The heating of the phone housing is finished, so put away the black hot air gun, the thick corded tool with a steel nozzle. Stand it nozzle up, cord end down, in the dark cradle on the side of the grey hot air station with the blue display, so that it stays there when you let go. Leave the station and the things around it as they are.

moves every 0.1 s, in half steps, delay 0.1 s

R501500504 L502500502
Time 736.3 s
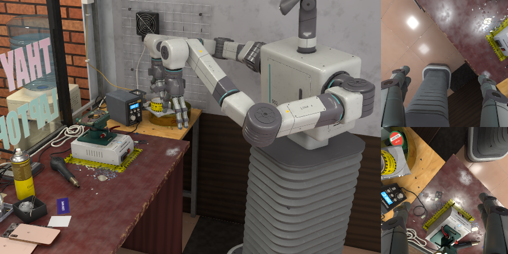C525 R467672702500600500545500411126t500425646i512574647m488574647e545629756 L488648588500600500454500589126t500575645i512426647m488426647e557628533

R494498497498502502500t500506500i500494500m500494500 L504500499500502500500
R486494486498506502500t500512500i500489500m500489500 L507502489500506502500e509494477
R472488470496512503500i500489500m500489500 L511504477498510504500e515486462
R459484456493516505500t500510499i500490499m500490499 L512504467498514504500e521480450
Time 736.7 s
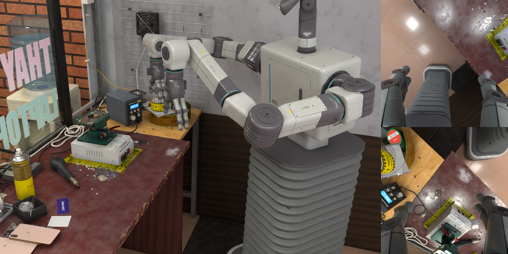C525 R464670698499600499541499409112t500435646i512564647m488564647e542626755 L489649585498600499458500591126t500575645i512426647m488426647e559626529

R449480445491520507500t500507500i500489500m500489500 L517506462498516504500e525480445
R440476438489524509500t500506500i500489500m500489500 L518506456497518506500e530478439
R436474435489524511500t500505500i500488500m500488500 L521506450497522506500e537474436
R436476433489524511500t500506500i500489500m500489500 L521508446497524506500e543468435
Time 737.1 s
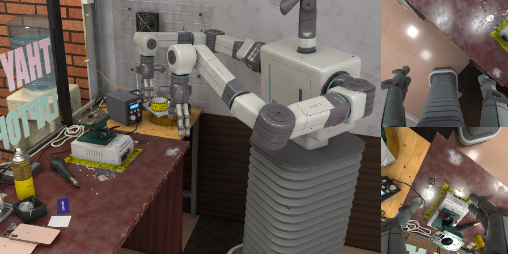C525 R451665684492599493525495403092t500443646i512552647m488552647e530616749 L493651575495600498471500596126t500575645i512426647m488426647e565621516

R436474433489526511500t500507500i500489500m500489500 L524506443497524506500e549462434
R436476433489526509500t500508500i500490500m500490500 L524508443497524506500e552470438
R436476433489524509500t500509500i500495500m500495500 L524508443497524506500e549492446
R436474433489524511500t500509500i500496500m500496500 L522506442497524506500e549508452
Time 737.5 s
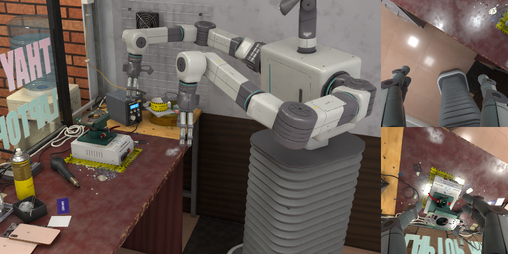C525 R436660669484598488507489401072t500451646i512540647m488540647e519606739 L497652562489599497489501599126t500575645i512426647m488426647e575614503

R434474433489526511500t500509500 L524510443497524506500e551516452
R436474431489526511500t500499500i500497500m500497500 L522508442497524508500
R436476431489526511500t500508499i500490499m500490499e447454412 L524510441497526508500
R436474433489524511500t500503500i500499500m500499500e453458411 L524508443497524506500
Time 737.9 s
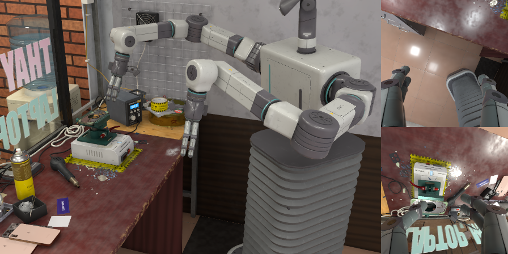C525 R421655653475595484489481402063t500457646i512537647m488537647e509598726 L502655548483599498508503600126t500575645i512426647m488426647e587617493

R436472433489524511500t500508499i500496499m500496499 L524508443497524506500
R438478435489526511500t500501500i500504500m500504500 L523510445497524506500
R436474433489526511500t500499500 L521508446497524506500
R434474433489526511500 L521506448497522506500
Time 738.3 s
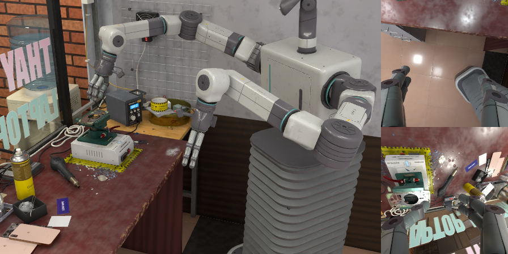C525 R406649637465592482472472408056t500462645i512536646m488536646e502592709 L507657535479598500526506596126t500575645i512426647m488426647e599619486

R440476438491522509500 L518504456497518506500
R449480445491520509500 L515506462497516506500
R459484458493518507500 L514504470498514504500
R472486470495514507500 L511502475498512502500
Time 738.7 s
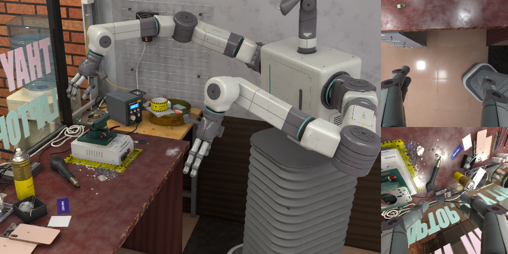C525 R394644624458589483460465416059t500461645i512537646m488537646e497591692 L510658525475597501538509592126t500575645i512426647m488426647e609621482

R486492486 L508500487
R496496499498502502500 L504500499
hold
hold
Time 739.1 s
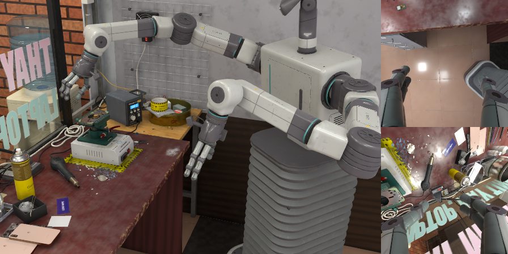C525 R391643622456588483458463417059t500461645i512537646m488537646e497592689 L511658523475597501540509591126t500575645i512426647m488426647e610621482

hold
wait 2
R503500504 L501498504
L501498506
hold
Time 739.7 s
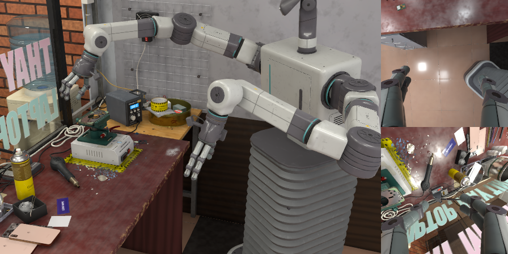C525 R391643621455588483458463417059t500461645i512537646m488537646e497592689 L511658523475597501540509591126t500575645i512426647m488426647e610621482

hold
hold
R503504504 L501502504e496518501
R501514504e493512463 L501510504e494536501
R501526504e491514462 L500522502e490554499
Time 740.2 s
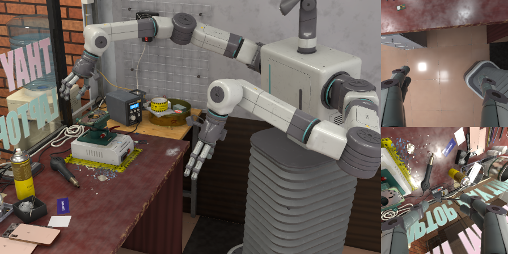C525 R391644621456588483458462417059t500461645i512537646m488537646e497592688 L511659524475597502540509591126t500575645i512426647m488426647e610624482

R502532502e491524464 L500532502e488564496
R502542502e486534468 L500542502e486574496
R499546504500500500500e486536470 L500546502e488576496
R501554506e486538470 L499554504500502500500e488578496
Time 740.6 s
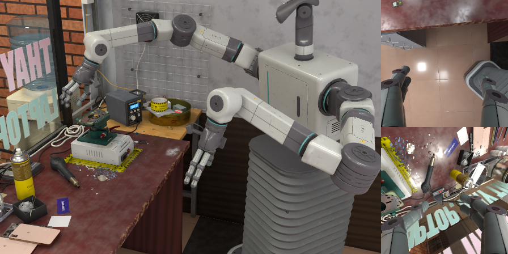C525 R391653621456588483458463417059t500461645i512537646m488537646e496595688 L510667523475597502540509591126t500575645i512426647m488426647e607638481

R503550506e484540472 L501550504e487572494
R503546504500500500500e483544474 L501544504500500500500e487570494
R501542504e483542474 L502540502e487566494
R501542504e483542474 L501542504e487566494
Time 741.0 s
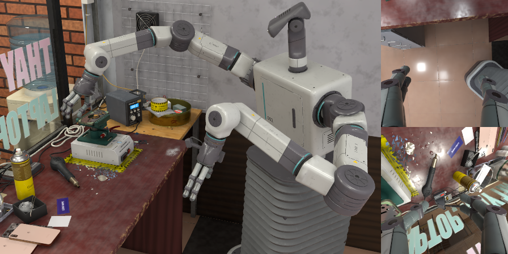C525 R391664621456588483458463417059t500461645i512537646m488537646e495601689 L510679523475597502541509591126t500575645i512426647m488426647e605653479

R503540504e483542474 L500538502e485564494
R503542504500500498500e481544475 L501540504500500498500e483566492
R501542504e481546475 L501542504e485566492
R501542504e481544475 L499540504e485566492
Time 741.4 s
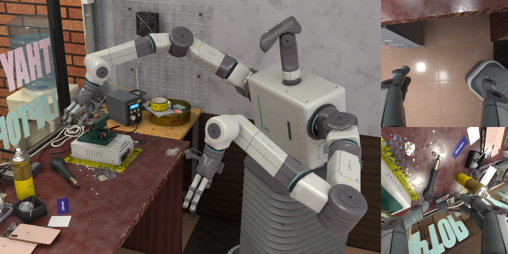C525 R391674621456588483458463417059t500461645i512537646m488537646e493608689 L510688523476597502541508591126t500575645i512426647m488426647e602667477

R503542504e483542476 L500540502e485566492
R503542504e483544476 L502540502e485568492
R501540504e481544477 L501542504e485568492
R501538506e483544478 L501538504e485564492
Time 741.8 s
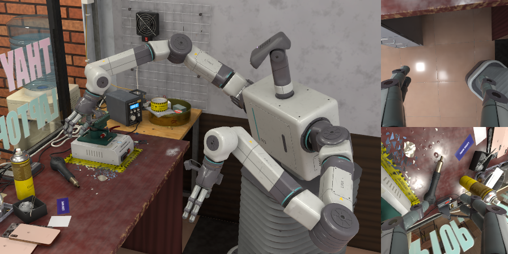C525 R391683621457588483458463417059t500461645i512537646m488537646e492615690 L510698523476597502541508591126t500575645i512426647m488426647e598681476

R501538506e483544478 L501538504e483566492
R501540504e483544476 L501538504e483568492
R503538504e483544476 L501538504e481568491
R503538504e483544476 L502538502e481570491
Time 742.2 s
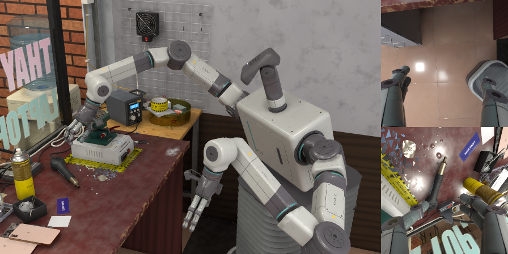C525 R391692621456588483458463417059t500461645i512537646m488537646e492623690 L510706523475597502541508591126t500575645i512426647m488426647e594694474

R503536504e485542476 L501536504e481568491
R503534504e485542476 L501534504e481568491
R503532504e487540476 L501532504498500502500e479568491
R503524504500500502500e489538476 L501526504e477564491
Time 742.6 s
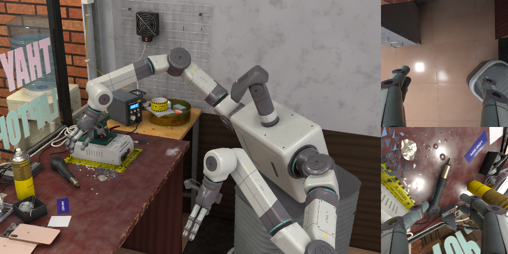C525 R391700621456588483458463417059t500461645i512537646m488537646e492631691 L510715523475597502541508591126t500575645i512426647m488426647e589708472

R503512504e493530477 L503514504e477554493
R505502507e493516473 Le486536496
R505494507e492502471 L503496504
L503496504500500500500
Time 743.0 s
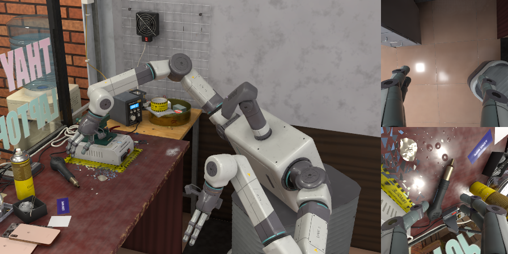C525 R391702621455588483458463417059t500461645i512537646m488537646e494633691 L510717523474597501541509591126t500575645i512426647m488426647e584714471

hold
L498506502500500500500
L498504502
R498504504500502500500
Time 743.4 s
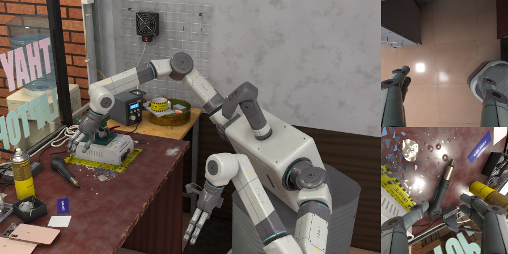C525 R392702622456588483458463417059t500461645i512537646m488537646e494633690 L511717524474597501541510591126t500575645i512426647m488426647e584714471

R494508503502506498500
R485518504507512495500e462520451
R475530505509516489500e447536443
R467540506514520486500e434554437
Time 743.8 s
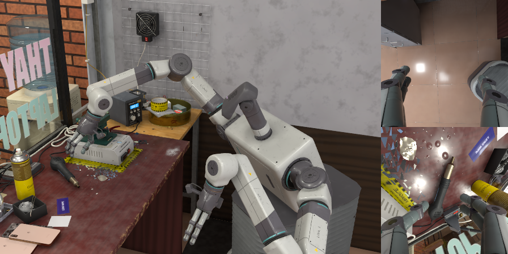C525 R389704622457590488452467419059t500461645i512537646m488537646e490635686 L511717524474597501541510591126t500575645i512426647m488426647e584715471

R461542503516524486500e422574431
R461544505516526486500t500505500i500496500m500496500e420592431
R463546505516524486500i500495500m500495500e423606427
R471544506514520488500t500505500e432610433
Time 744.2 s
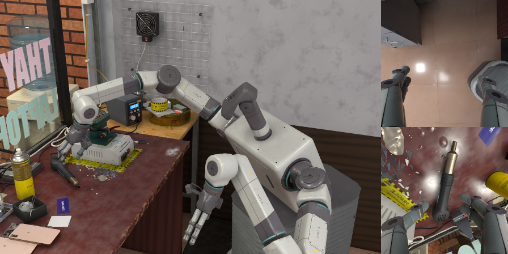C525 R381714622467594506436482425056t500463646i512536646m488536646e476651676 L511717524474597501541510591126t500575645i512426647m488426647e584715471

R481540506511516489500t500501500i500499500m500499500e450604437
R489534505507512493500t500501500e459594444
R494532503505508495500t500503500i500498500m500498500e469586447
R497532506504506497500t500510498i500493499m500493499e476578451
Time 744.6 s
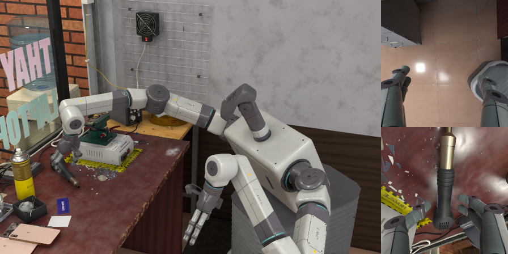C525 R376722623476596516427493432051t500466646i512534646m488534646e468669671 L510717524474597501541510591126t500575645i512426647m488426647e584714471

R502532500504504497500t500501500i500499500m500499500e482576451
R504522499t500499500i500499500m500499500e484566456
R504512502502502500500e491544461
Rt500499500e495520461
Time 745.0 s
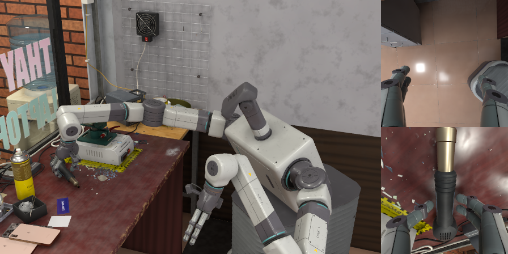C525 R376727623479596519425496434045t500469645i512531646m488531646e466681670 L511717524474597501541510591126t500575645i512426647m488426647e584715471

hold
hold
Rt500504500i500496500m500496500
hold
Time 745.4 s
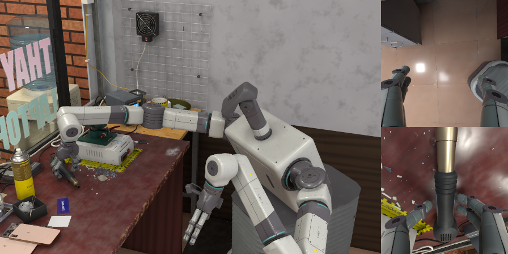C525 R376727623478596520425496435045t500468645i512531646m488531646e466682670 L511717524474597501541510591126t500575645i512426647m488426647e584714471

R502500502498500500500t500504500i500496500m500496500
Rt500504500i500496500m500496500
Rt500504500i500496500m500496500
Rt500504500i500496500m500496500
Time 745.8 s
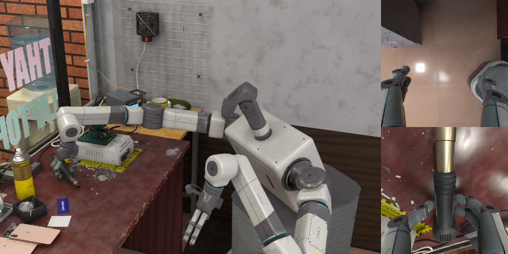C525 R376727623479596519424496435036t500473645i512526646m488526646e465682670 L511717524474597501541510591126t500575645i512426647m488426647e584714471

Rt500504500i500496500m500496500
Rt500504500i500496500m500496500
Rt500504500i500496500m500496500
Rt500502500i500499500m500499500
Rt500511497i500492498m500492498
Rt500520492i500486495m500485495
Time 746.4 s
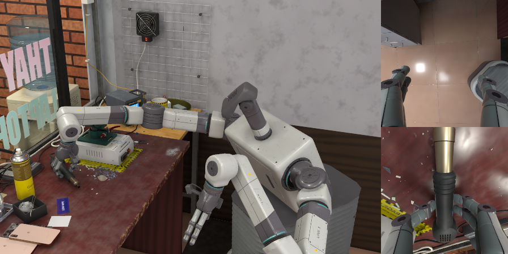C525 R376727623479596519425496435028t500477646i512522647m488522647e465682670 L511717524474597501541510591126t500575645i512426647m488426647e584714471

Rt500524489i500482493m500482493
hold
Rt500523490i500480493m500480493
hold
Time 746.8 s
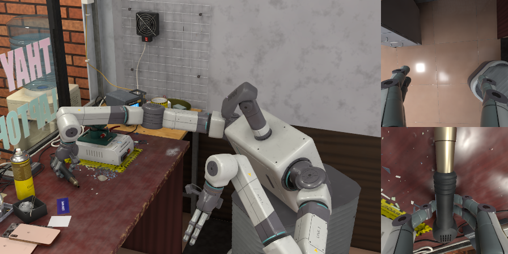C525 R376727623479596519424496435025t500479645i512521646m488521646e465682670 L511717524474597501541510591126t500575645i512426647m488426647e584714471

hold
R505490505498500500500
R505478505496498501500
R507462505496496501500
R511450507496492501500
R513434512498486502500
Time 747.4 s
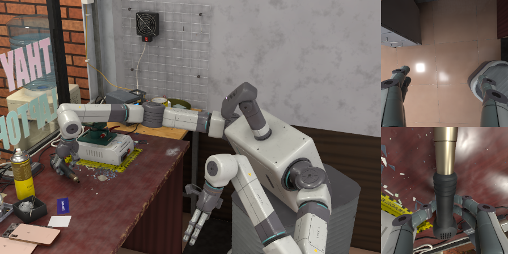C525 R376722623478596516426494433025t500479645i512521646m488521646e466679673 L511717524474597501541510591126t500575645i512426647m488426647e584714471

R514424520500480500500
R517414522504474499500e502474482
R517412526508470499500
R517418524510470499500
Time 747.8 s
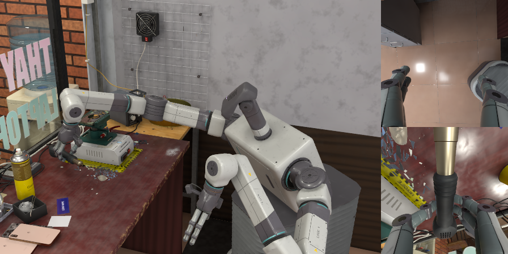C525 R379705627476596514438495422025t500479645i512521646m488521647e468672677 L511717524474597501541510591126t500575645i512426647m488426647e584715471

R515424522508474499500
R514442518508480499500
R508462513506486499500
R505482509
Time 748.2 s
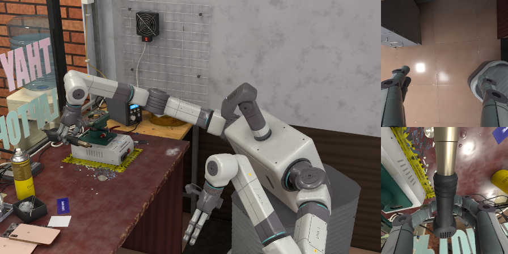C525 R381691631474595515453501412025t500479645i512521646m488521647e470666677 L511717524474597501541510591126t500575645i512426647m488426647e584715471

R503494504
hold
hold
R503498504500498502500
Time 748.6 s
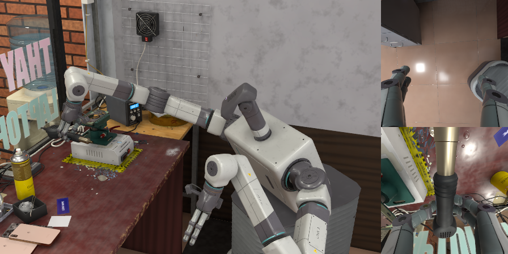C525 R381689631474595515454502411025t500479645i512521646m488521647e470666677 L511717524474597501541510591126t500575645i512426647m488426647e584715471

hold
R505494507502496500500
R507482509504492501500
R508464517506486501500
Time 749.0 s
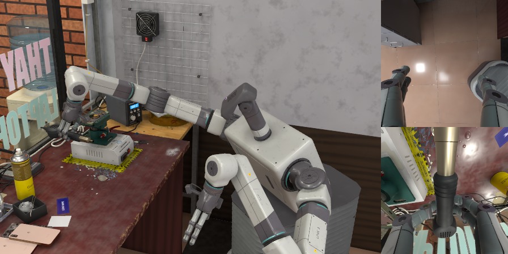C525 R382688632474595515457503410025t500479645i512521646m488521647e470665678 L511717524474597501541510591126t500575645i512426647m488426647e584715471

R510444530510478501500
R515432540514472500500e503476476
R518424551516468498500
R518430561517468496500i500483494m500479492
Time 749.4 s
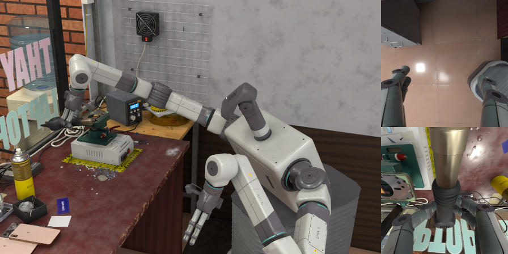C525 R384674640471594519475512404022t500480645i512516645m488522647e473659680 L511717524474597501541510591126t500575645i512426647m488426647e584715471

R521438573519468492500i500488495m500478491
R521452583520470488500
R520466591520470486500
R520476593520472484500
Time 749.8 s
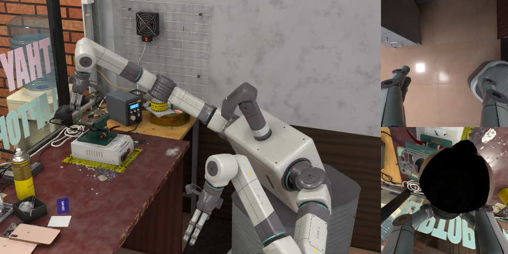C525 R388663657474593525499526403022t500480644i512517645m488522647e476654686 L511717524474597501541510591126t500575645i512426647m488426647e584715471

R521482600520472482500
R522484598518472482500
R523486600518472482500e513480510
R525484602519472480500e517472506
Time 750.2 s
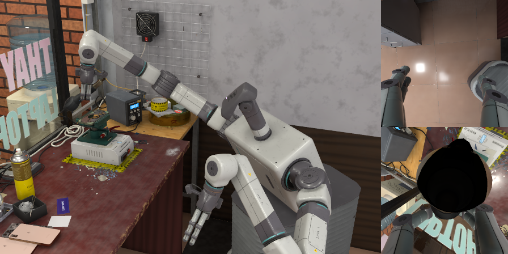C525 R392660678480592533524537410022t500480645i512517645m488522647e481651694 L511717524474597501541510591126t500575645i512426647m488426647e584715471

R529482601519474480500e519474507
R532482599517474480500e517478506
R532484599517474480500e515478506
R532484595517474478500i500489496e516480502
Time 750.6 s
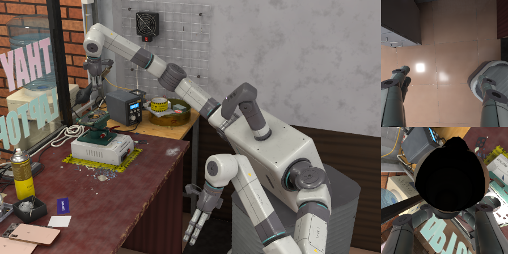C525 R398656699487590542547543423022t500480645i512516645m488522647e488646701 L511717524474597501541510591126t500575645i512426647m488426647e584715471

R537488591515476476500e512482500
R539494588514476474500e512484502
R540496582514476474500e512484502
R541496572512476473500e512484500
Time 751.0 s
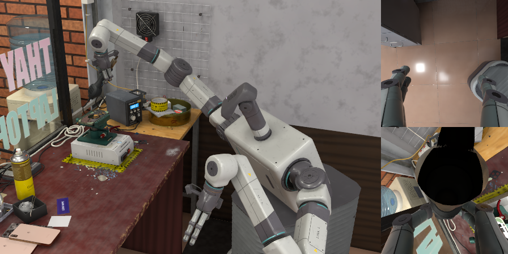C525 R406655718496587549568539438022t500480645i512517645m488522647e494643707 L511717524474597501541510591126t500575645i512426647m488426647e584715471

R540496562510476473500e511484495
R543494558510476473500e512480498
R545494556510476471500e512482498
R545492554508478471500e511482493
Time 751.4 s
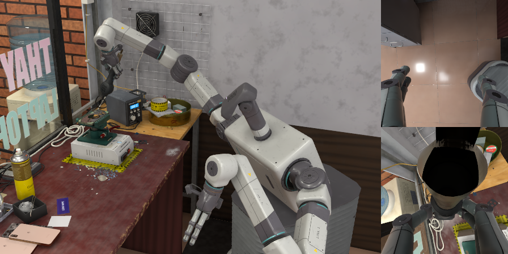C525 R415653730504583555585526454022t500480644i512517645m488522647e501640711 L511717524474597501541510591126t500575645i512426647m488426647e584715471

R544492552506478471500e509482491
R546492552506478471500e511482491
R550494553506480469500e513482492
R548498549504482468500e509484489
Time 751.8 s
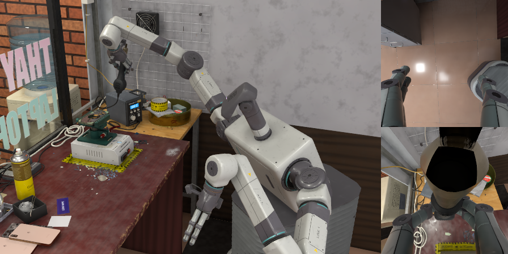C525 R424652741513579560595507470022t500480644i512517645m488522646e507637713 L511718524474597501541510591126t500575645i512426647m488426647e584715471

R546502548504484468500e507484491
R542512550504486466500e499490490
R539520554505488462500e493496491
R532526563509492463500e483502490
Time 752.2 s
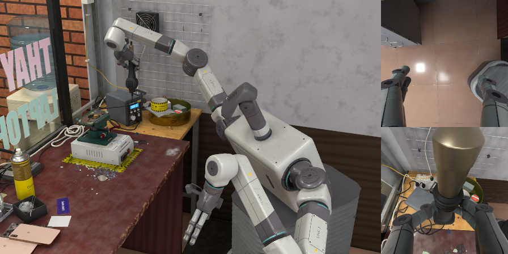C525 R433654752526572565597483481022t500481644i512518646m488522646e511635715 L511717524474597501541510591126t500575645i512426647m488426647e584715471

R525530574513494465500
R518532581515494466500t500521491i500487495m500477490
R510532582514494470500
R503526571513496477500
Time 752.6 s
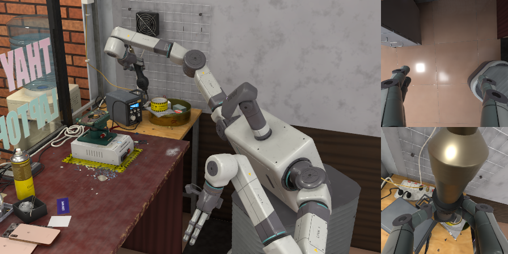C525 R437660768539558572590461482022t500481644i512517646m488522646e509638716 L511717524474597501541510591126t500575645i512426647m488426647e584715471

R499518552510496485500
R500508532507498491500
hold
hold
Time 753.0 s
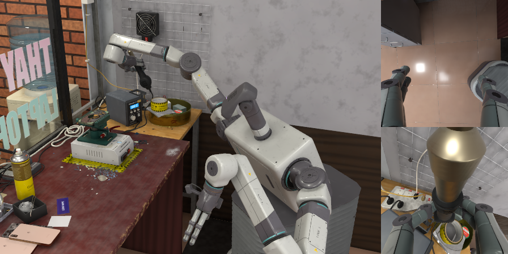C525 R437663776542551575587455481022t500481644i512517646m488522646e506640716 L511717524474597501541510591126t500575645i512426647m488426647e584715471

R504500502
R504502502500498500500
hold
hold
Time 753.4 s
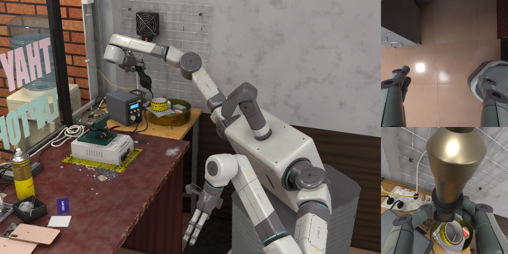C525 R437663776541551576587455482022t500481644i512517646m488522646e507640716 L511717524474597501541510591126t500575645i512426647m488426647e584715471

hold
R503498504496500503500
R505496507491498505500
R509496511487496508500
R510496513482496512500
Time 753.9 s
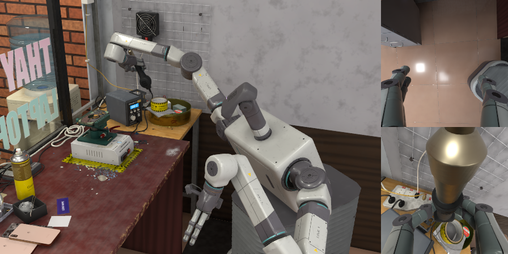C525 R437663776539555574589456485022t500481644i512517646m488522646e508640718 L511717524474597501541510591126t500575645i512426647m488426647e584715471

R512494514478496515500
R514494514476494515500
R510496513476492515500
R505498511478490513500
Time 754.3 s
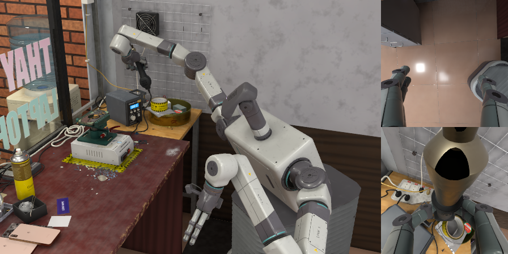C525 R439662779530570565593465495022t500481644i512517646m488522646e513641722 L511717524474597501541510591126t500575645i512426647m488426647e584715471

R499502506480490512500
R494504501485490510500
R490508497491492507500
R491508495496494503500
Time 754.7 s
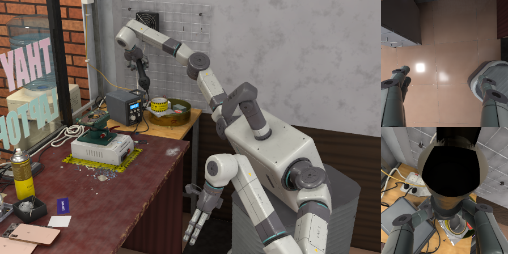C525 R438663779519580557596473507021t500480644i512516645m488522646e515643725 L511717524474597501541510591126t500575645i512426647m488426647e584715471

R494506497
hold
hold
hold
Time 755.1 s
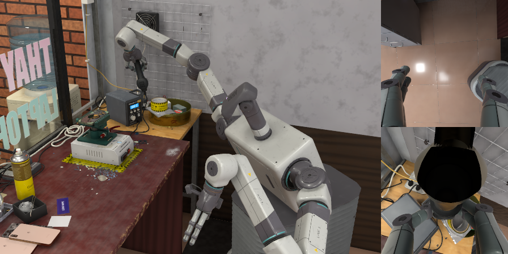C525 R436664778517581556596473509021t500480644i512516645m488522646e515643725 L511717524474597501541510591126t500575645i512426647m488426647e584715471

R504500502
hold
R502498500498502502500
R498498498498504502500
R495498495498506502500
R492498497498508502500
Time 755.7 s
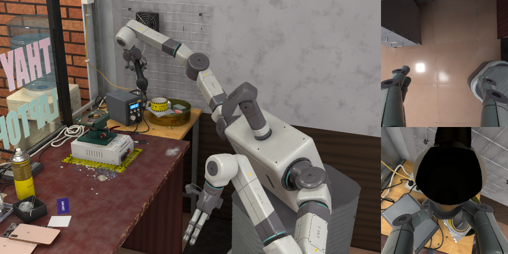C525 R435663777518582555596474507021t500480644i512516645m488522646e513643724 L511717524474597501541510591126t500575645i512426647m488426647e584715471

R489498507500508502500
R486500516501508504500
R483504522503512506500
R485510522503518506500
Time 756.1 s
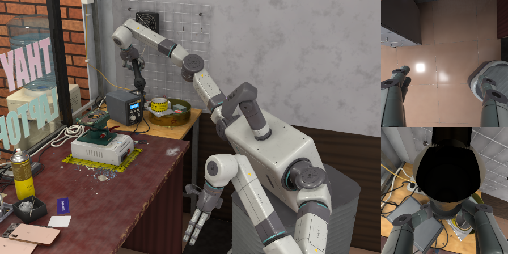C525 R432663779520582554597477499021t500480644i512516645m488522646e506644720 L511717524474597501541510591126t500575645i512426647m488426647e584715471

R491514521507524507500
R496518516509528507500
R505518509509530509500
R510520503509532509500
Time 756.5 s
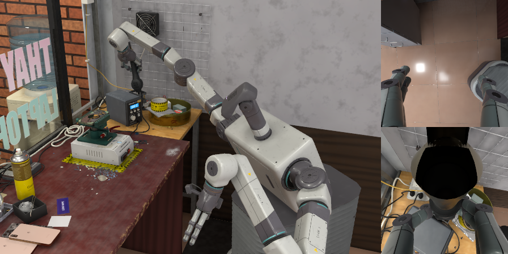C525 R431667782527580554596482479021t500480644i512516645m488522646e499648716 L510718524474597501541510591126t500575645i512426647m488426647e584715471

R514522502509534509500i500489496m500476490
R512526500509532509500
R512528500507530509500
R512530502507530511500
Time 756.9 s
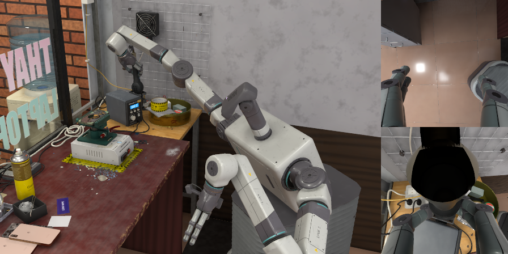C525 R433672782535578552589490456021t500480645i512516645m488522646e497650716 L511717524474597501541510591126t500575645i512426647m488426647e584715471

R510530501505526509500
R508528501503520506500
R506524501503514506500
R506518503501508504500
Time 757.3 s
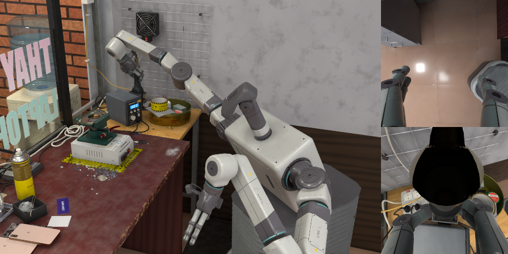C525 R434678782538578549581496442021t500480645i512516645m488522646e497652718 L511717524474597501541510591126t500575645i512426647m488426647e584715471

R506510503
hold
hold
hold
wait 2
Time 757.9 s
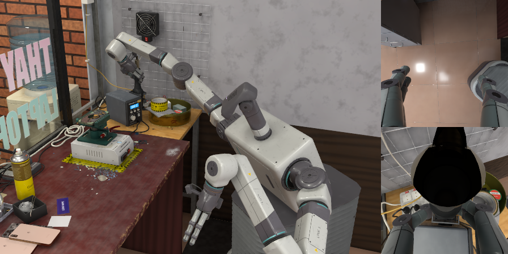C525 R434679782539579548581497441021t500480645i512516645m488522646e498652719 L511717524474597501541510591126t500575645i512426647m488426647e584715471

R506502503
hold
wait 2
R503502504
R503508504
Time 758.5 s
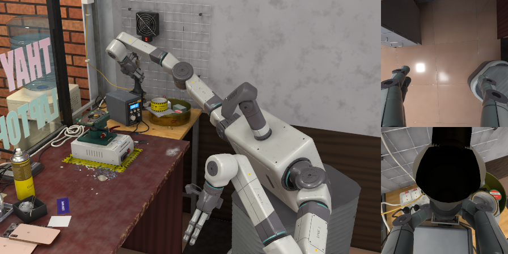C525 R435679782539579548581497441021t500480645i512516645m488522646e498652719 L511717524474597501541510591126t500575645i512426647m488426647e584715471

R502512502500502500500
R504512502
R504512502500502502500
R504512502500502502500
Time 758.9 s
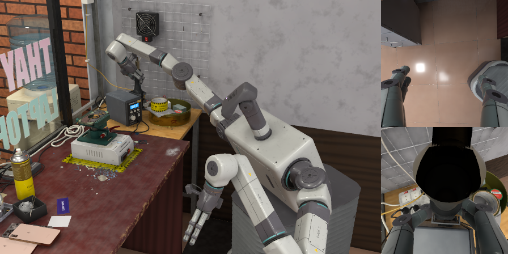C525 R435681782539578548580497440021t500480644i512516645m488522646e498653720 L511717524474597501541510591126t500575645i512426647m488426647e584715471

R506514501
R504514501500502500500
R504512502
R504512502
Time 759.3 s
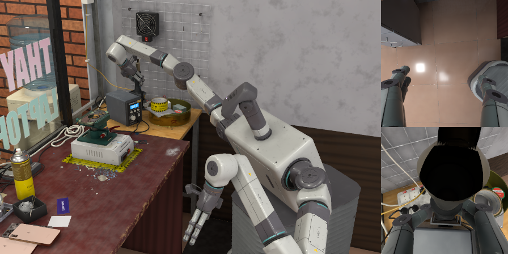C525 R435684782539579548579498439021t500480644i512516645m488522646e499653720 L511717524474597501541510591126t500575645i512426647m488426647e584715471

R504502502
hold
hold
L502498502
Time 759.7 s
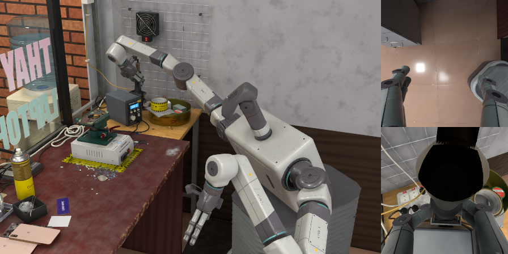C525 R435684782539579548579498439021t500480644i512516645m488522646e499654720 L511718524474597501541510591126t500575645i512426647m488426647e584715471

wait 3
R504500501
R504498501i500490497
R504498499
R504500499498500498500
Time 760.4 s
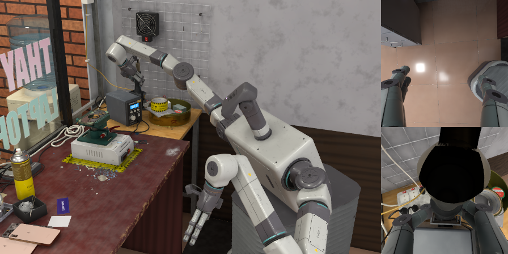C525 R435683782539579548579498439021t500480644i512516646m488522646e499653720 L511718524474597501541510591126t500575645i512426647m488426647e584715471

R504504499
R504508501
R504512502
R504512502
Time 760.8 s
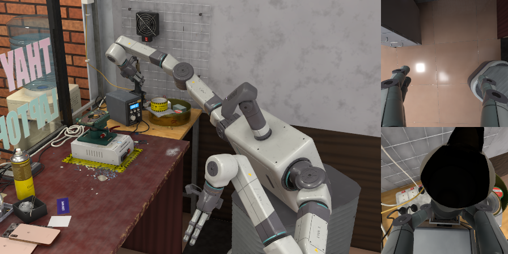C525 R435684781540578548579497439021t500480644i512516646m488522646e499654721 L511718523474597501541510591126t500575645i512426647m488426647e585715471

R504514502
R504514502
R504516502
R502502502
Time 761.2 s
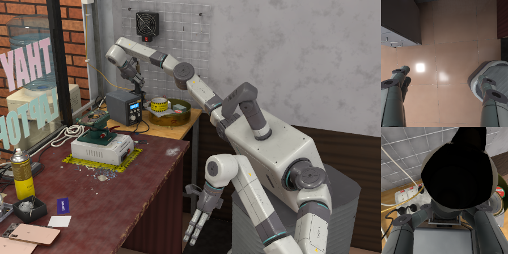C525 R435686781540578548579497439021t500481644i512516646m488522646e500654721 L511718523474597501541510591126t500575645i512426647m488426647e584715471

hold
hold
L502498502
R506502503
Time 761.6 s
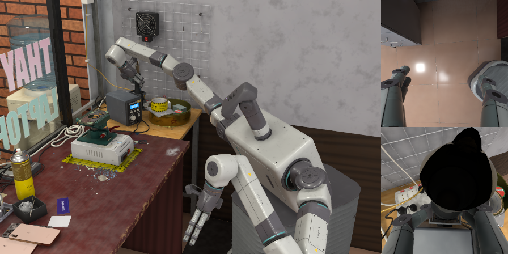C525 R435686781540578547579497439021t500481644i512516646m488522646e499654721 L511718523474597501541510591126t500575645i512426647m488426647e584715471

hold
hold
R504500502
R506496503498500500500
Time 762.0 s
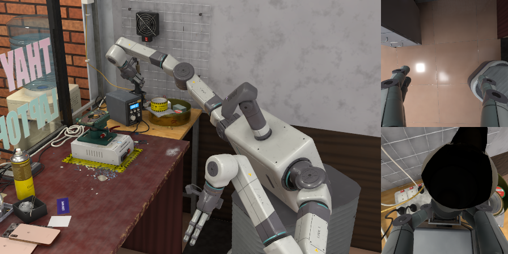C525 R435686781540578547579496439021t500481644i512516646m488522646e499654721 L511718523474597501541510591126t500575645i512426647m488426647e585715471

R510494501494500501500
R512496500490500503500
R510498499
hold
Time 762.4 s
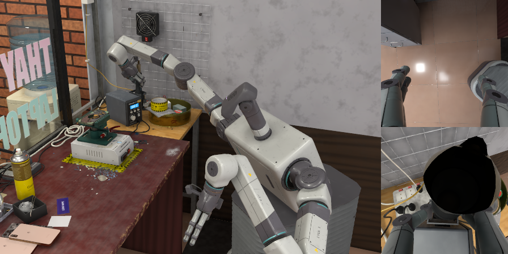C525 R436685781539581544579495439021t500481644i512516646m488522646e500654722 L511717523474597501541510591126t500575645i512426647m488426647e585715471

R504500501
Rt500520492
R504500501498500502500
R506500503496500503500
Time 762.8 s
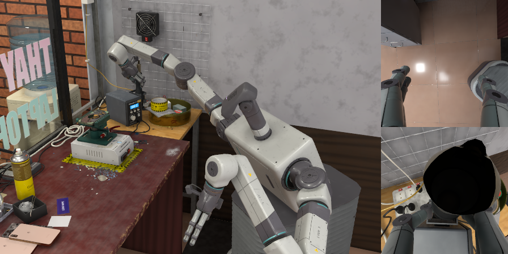C525 R436685781539581544579495439021t500481644i512516646m488522646e501653722 L511718523474597501541510591126t500575645i512426647m488426647e585715471

R507500505494500503500
R507500505494500503500
R506502503496500503500
R506506503
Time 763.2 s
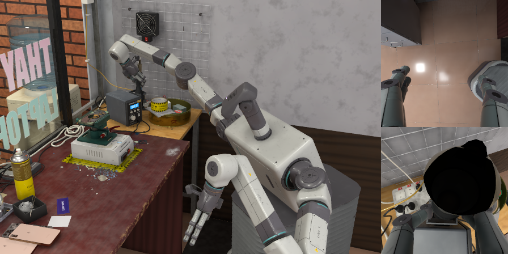C525 R437685781537583541579495439021t500480644i512516646m488522646e502654723 L511718523474597501541510591126t500575645i512426647m488426647e585715471

R504508501
R504512501
R504514502
R504502502 L502498502
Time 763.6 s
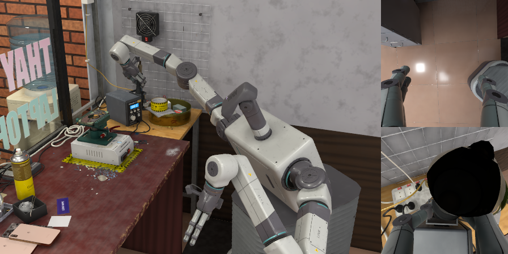C525 R437686781536584541579495439021t500481644i512516646m488522646e502654724 L511718523474597501541510591126t500575645i512426647m488426647e585715471

hold
hold
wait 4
R504500501500500500500
R504498499502500500500
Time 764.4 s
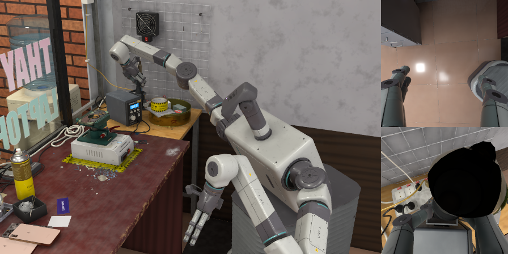C525 R437686781537583541579495439021t500481644i512516646m488522646e502654723 L511718523474597501541510591126t500575645i512426647m488426647e585715471

R504498499504500499500
hold
hold
R504504501500500500500
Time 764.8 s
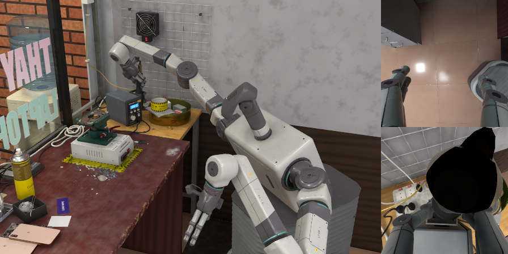C525 R437685781537582543579496439021t500480644i512516646m488522646e503653724 L511718523474597501541510591126t500575645i512426647m488426647e585715471

R504508501
R504512501
R504514501
R504518502
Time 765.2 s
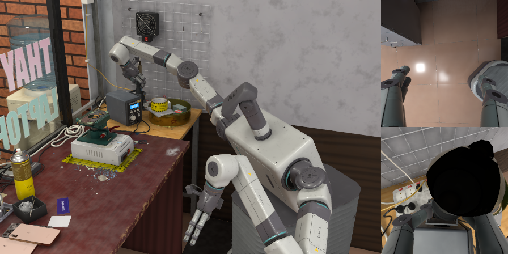C525 R437686781537582544579497439021t500481644i512516646m488521646e504653724 L511718523474597501541510591126t500575645i512426647m488426647e585715471

R504500502
hold
L502498502
hold
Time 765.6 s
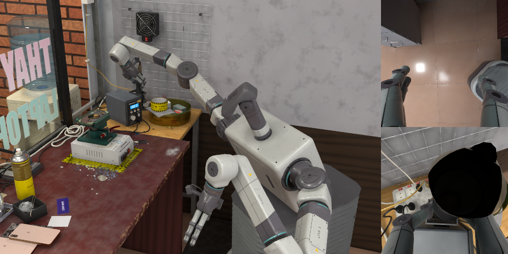C525 R437686781537582544579497439021t500481644i512516646m488522646e503653724 L511718523474597501541510591126t500575645i512426647m488426647e585715471

hold
hold
hold
R506504501500500502500
R508504501499500504500
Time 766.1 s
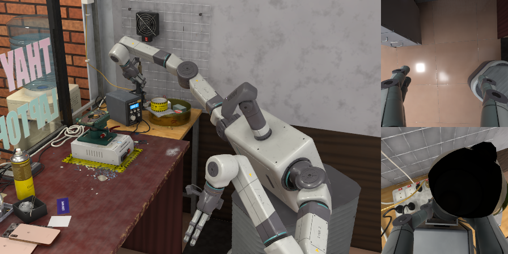C525 R437686781537582544579497439021t500481644i512516646m488522646e504653724 L511718523474597501541510591126t500575645i512426647m488426647e585715470

R508504501499500506500
R508506501499500506500
R508506501
R506504501498500502500 L499498504
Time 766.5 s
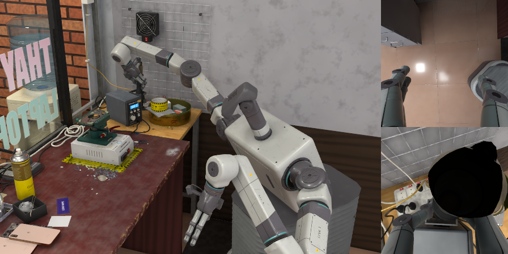C525 R438686781533583545580501439021t500480644i512516646m488521646e508653727 L511718523474597501541510591126t500575645i512426647m488426647e585715470

R502504502498500498500
R498504502497500494500
R494504503497500492500
R492504503497500490500
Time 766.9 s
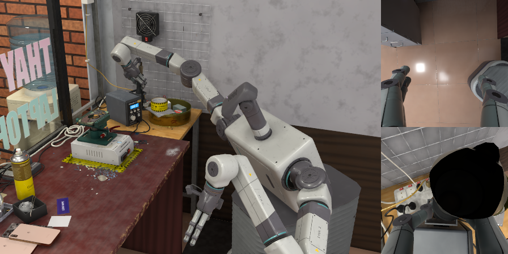C525 R437687781535582544580498439021t500481644i512516646m488522646e504653725 L511718523474597501541510591126t500575645i512426647m488426647e585715471

R490504501497500490500
R492504501499500492500i500489496m500475489
R498504502
hold
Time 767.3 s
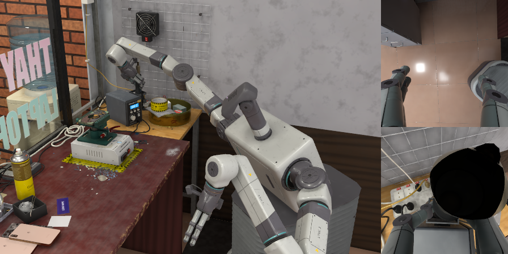C525 R435687781542580544579492439021t500481644i512516646m488522646e497655720 L511718523474597501541510591126t500575645i512426647m488426647e585715471

hold
R502504502
R502506502
hold
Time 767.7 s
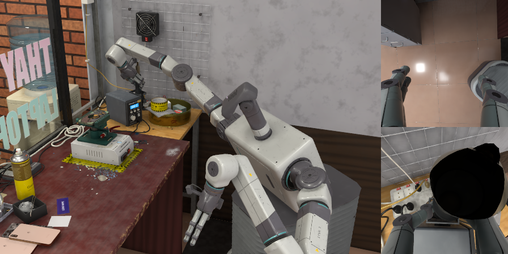C525 R435687781541580544579492439021t500481644i512516646m488522646e497655720 L511718523474597501541510591126t500575645i512426647m488426647e585715471

hold
R502506502
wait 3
R502502502498500500500
hold
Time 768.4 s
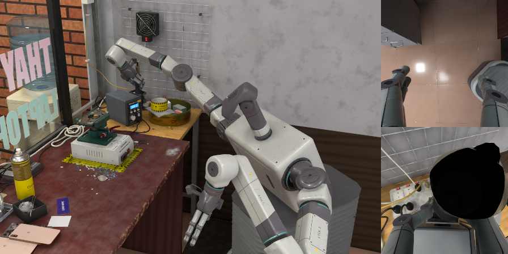C525 R435687781542580544579492439021t500481644i512516646m488522646e497656720 L511718523474597501541510591126t500575645i512426647m488426647e585715471

hold
hold
R504504502500500502500t500513496i500493498m500483494
Rt500503499i500498499m500496499
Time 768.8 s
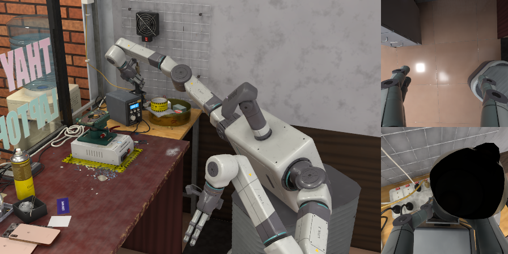C525 R435687781542580544579492439021t500481644i512516646m488522646e497655720 L511718523474597501541510591126t500575645i512426647m488426647e585715471

Rt500499500i500501500m500501500
Rt500499500i500501500m500501500
Rt500498500i500502500m500502500
Rt500498500i500502500m500502500
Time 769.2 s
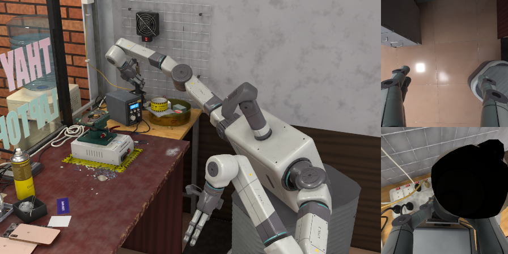C525 R435688781542580544579492439026t500479645i512519646m488524646e497655720 L511718523474597501541510591126t500575645i512426647m488426647e585715471

Rt500492500i500510500m500507500
Rt500488501i500515500m500511500
Ri500512500m500509500
Rm500505500
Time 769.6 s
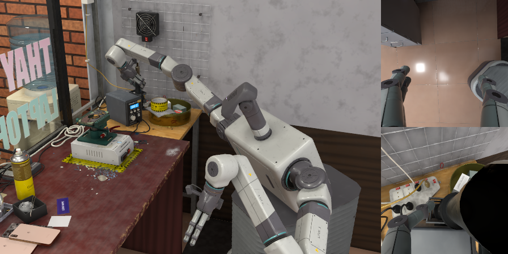C525 R435688781542580544579492439046t500469645i512531646m488533647e497655720 L511718523474597501541510591126t500575645i512426647m488426647e585715471

Rm500501500
Rm500499500
R500500500t500496500i500504500m500502500
R495496493500500502500t500490500i500509500m500508500
R488492484501500504500t500489500i500511500m500510500
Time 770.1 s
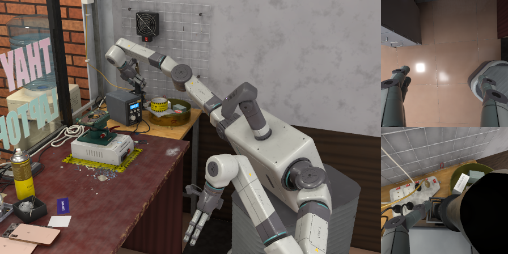C525 R434687780541580544579492439055t500463646i512536646m488536647e497655720 L511718523474597501541510591126t500575645i512426647m488426647e585715471

R481484473
R477476463502500502500
R478470453502500502500
R481462443501498504500
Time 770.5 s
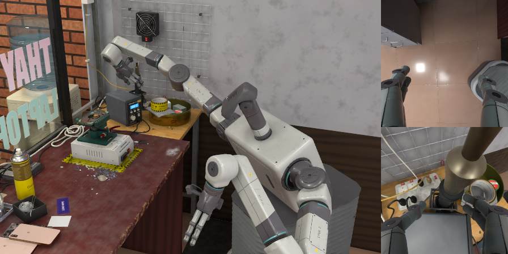C525 R429682772540580545579495439071t500455646i512544646m488544647e494653715 L511718523474597501541510591126t500575645i512426647m488426647e585715471

R490452438503500504500
R499448433
R502450438502500502500
R503458446502500502500e497468463
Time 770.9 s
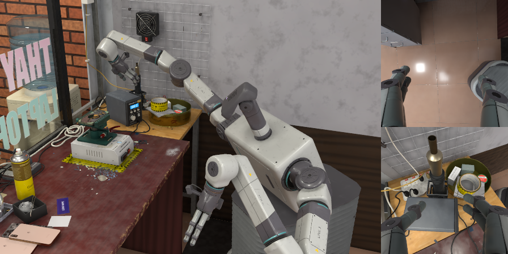C525 R427671758537580547579499439072t500455646i512544646m488544646e496645711 L511718523474597501541510591126t500575645i512426647m488426647e585715471

R505470460e493472463
R504478472e489484464
R504490488e485496474
hold
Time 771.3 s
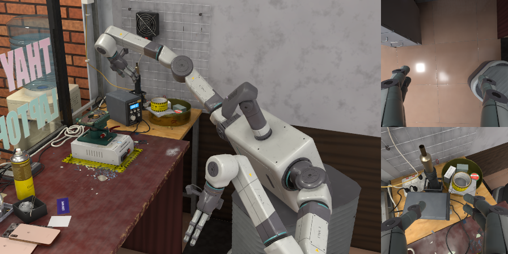C525 R427666751537580547579499439072t500455646i512544646m488544646e497641707 L511718523474597501541510591126t500575645i512426647m488426647e585715471

hold
hold
hold
hold
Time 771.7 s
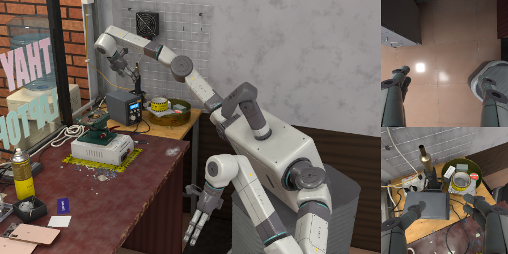C525 R427666751537580547579499439072t500455646i512544646m488544646e497641707 L511718523474597501541510591126t500575645i512426647m488426647e585715471

hold
hold
hold
hold
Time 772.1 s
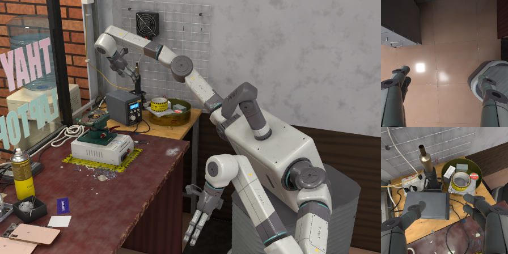C525 R427666751537580547579499439072t500455646i512544646m488544646e497641707 L511718523474597501541510591126t500575645i512426647m488426647e585715471

hold
hold
hold
hold
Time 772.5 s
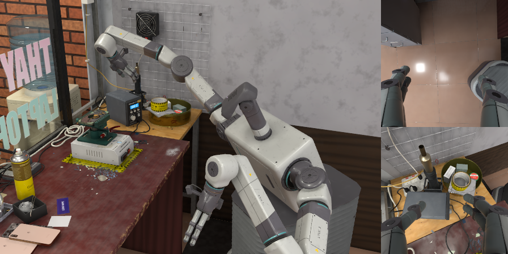C525 R427666751537580547579499439072t500455646i512544646m488544646e497641707 L511718523474597501541510591126t500575645i512426647m488426647e585715471

done
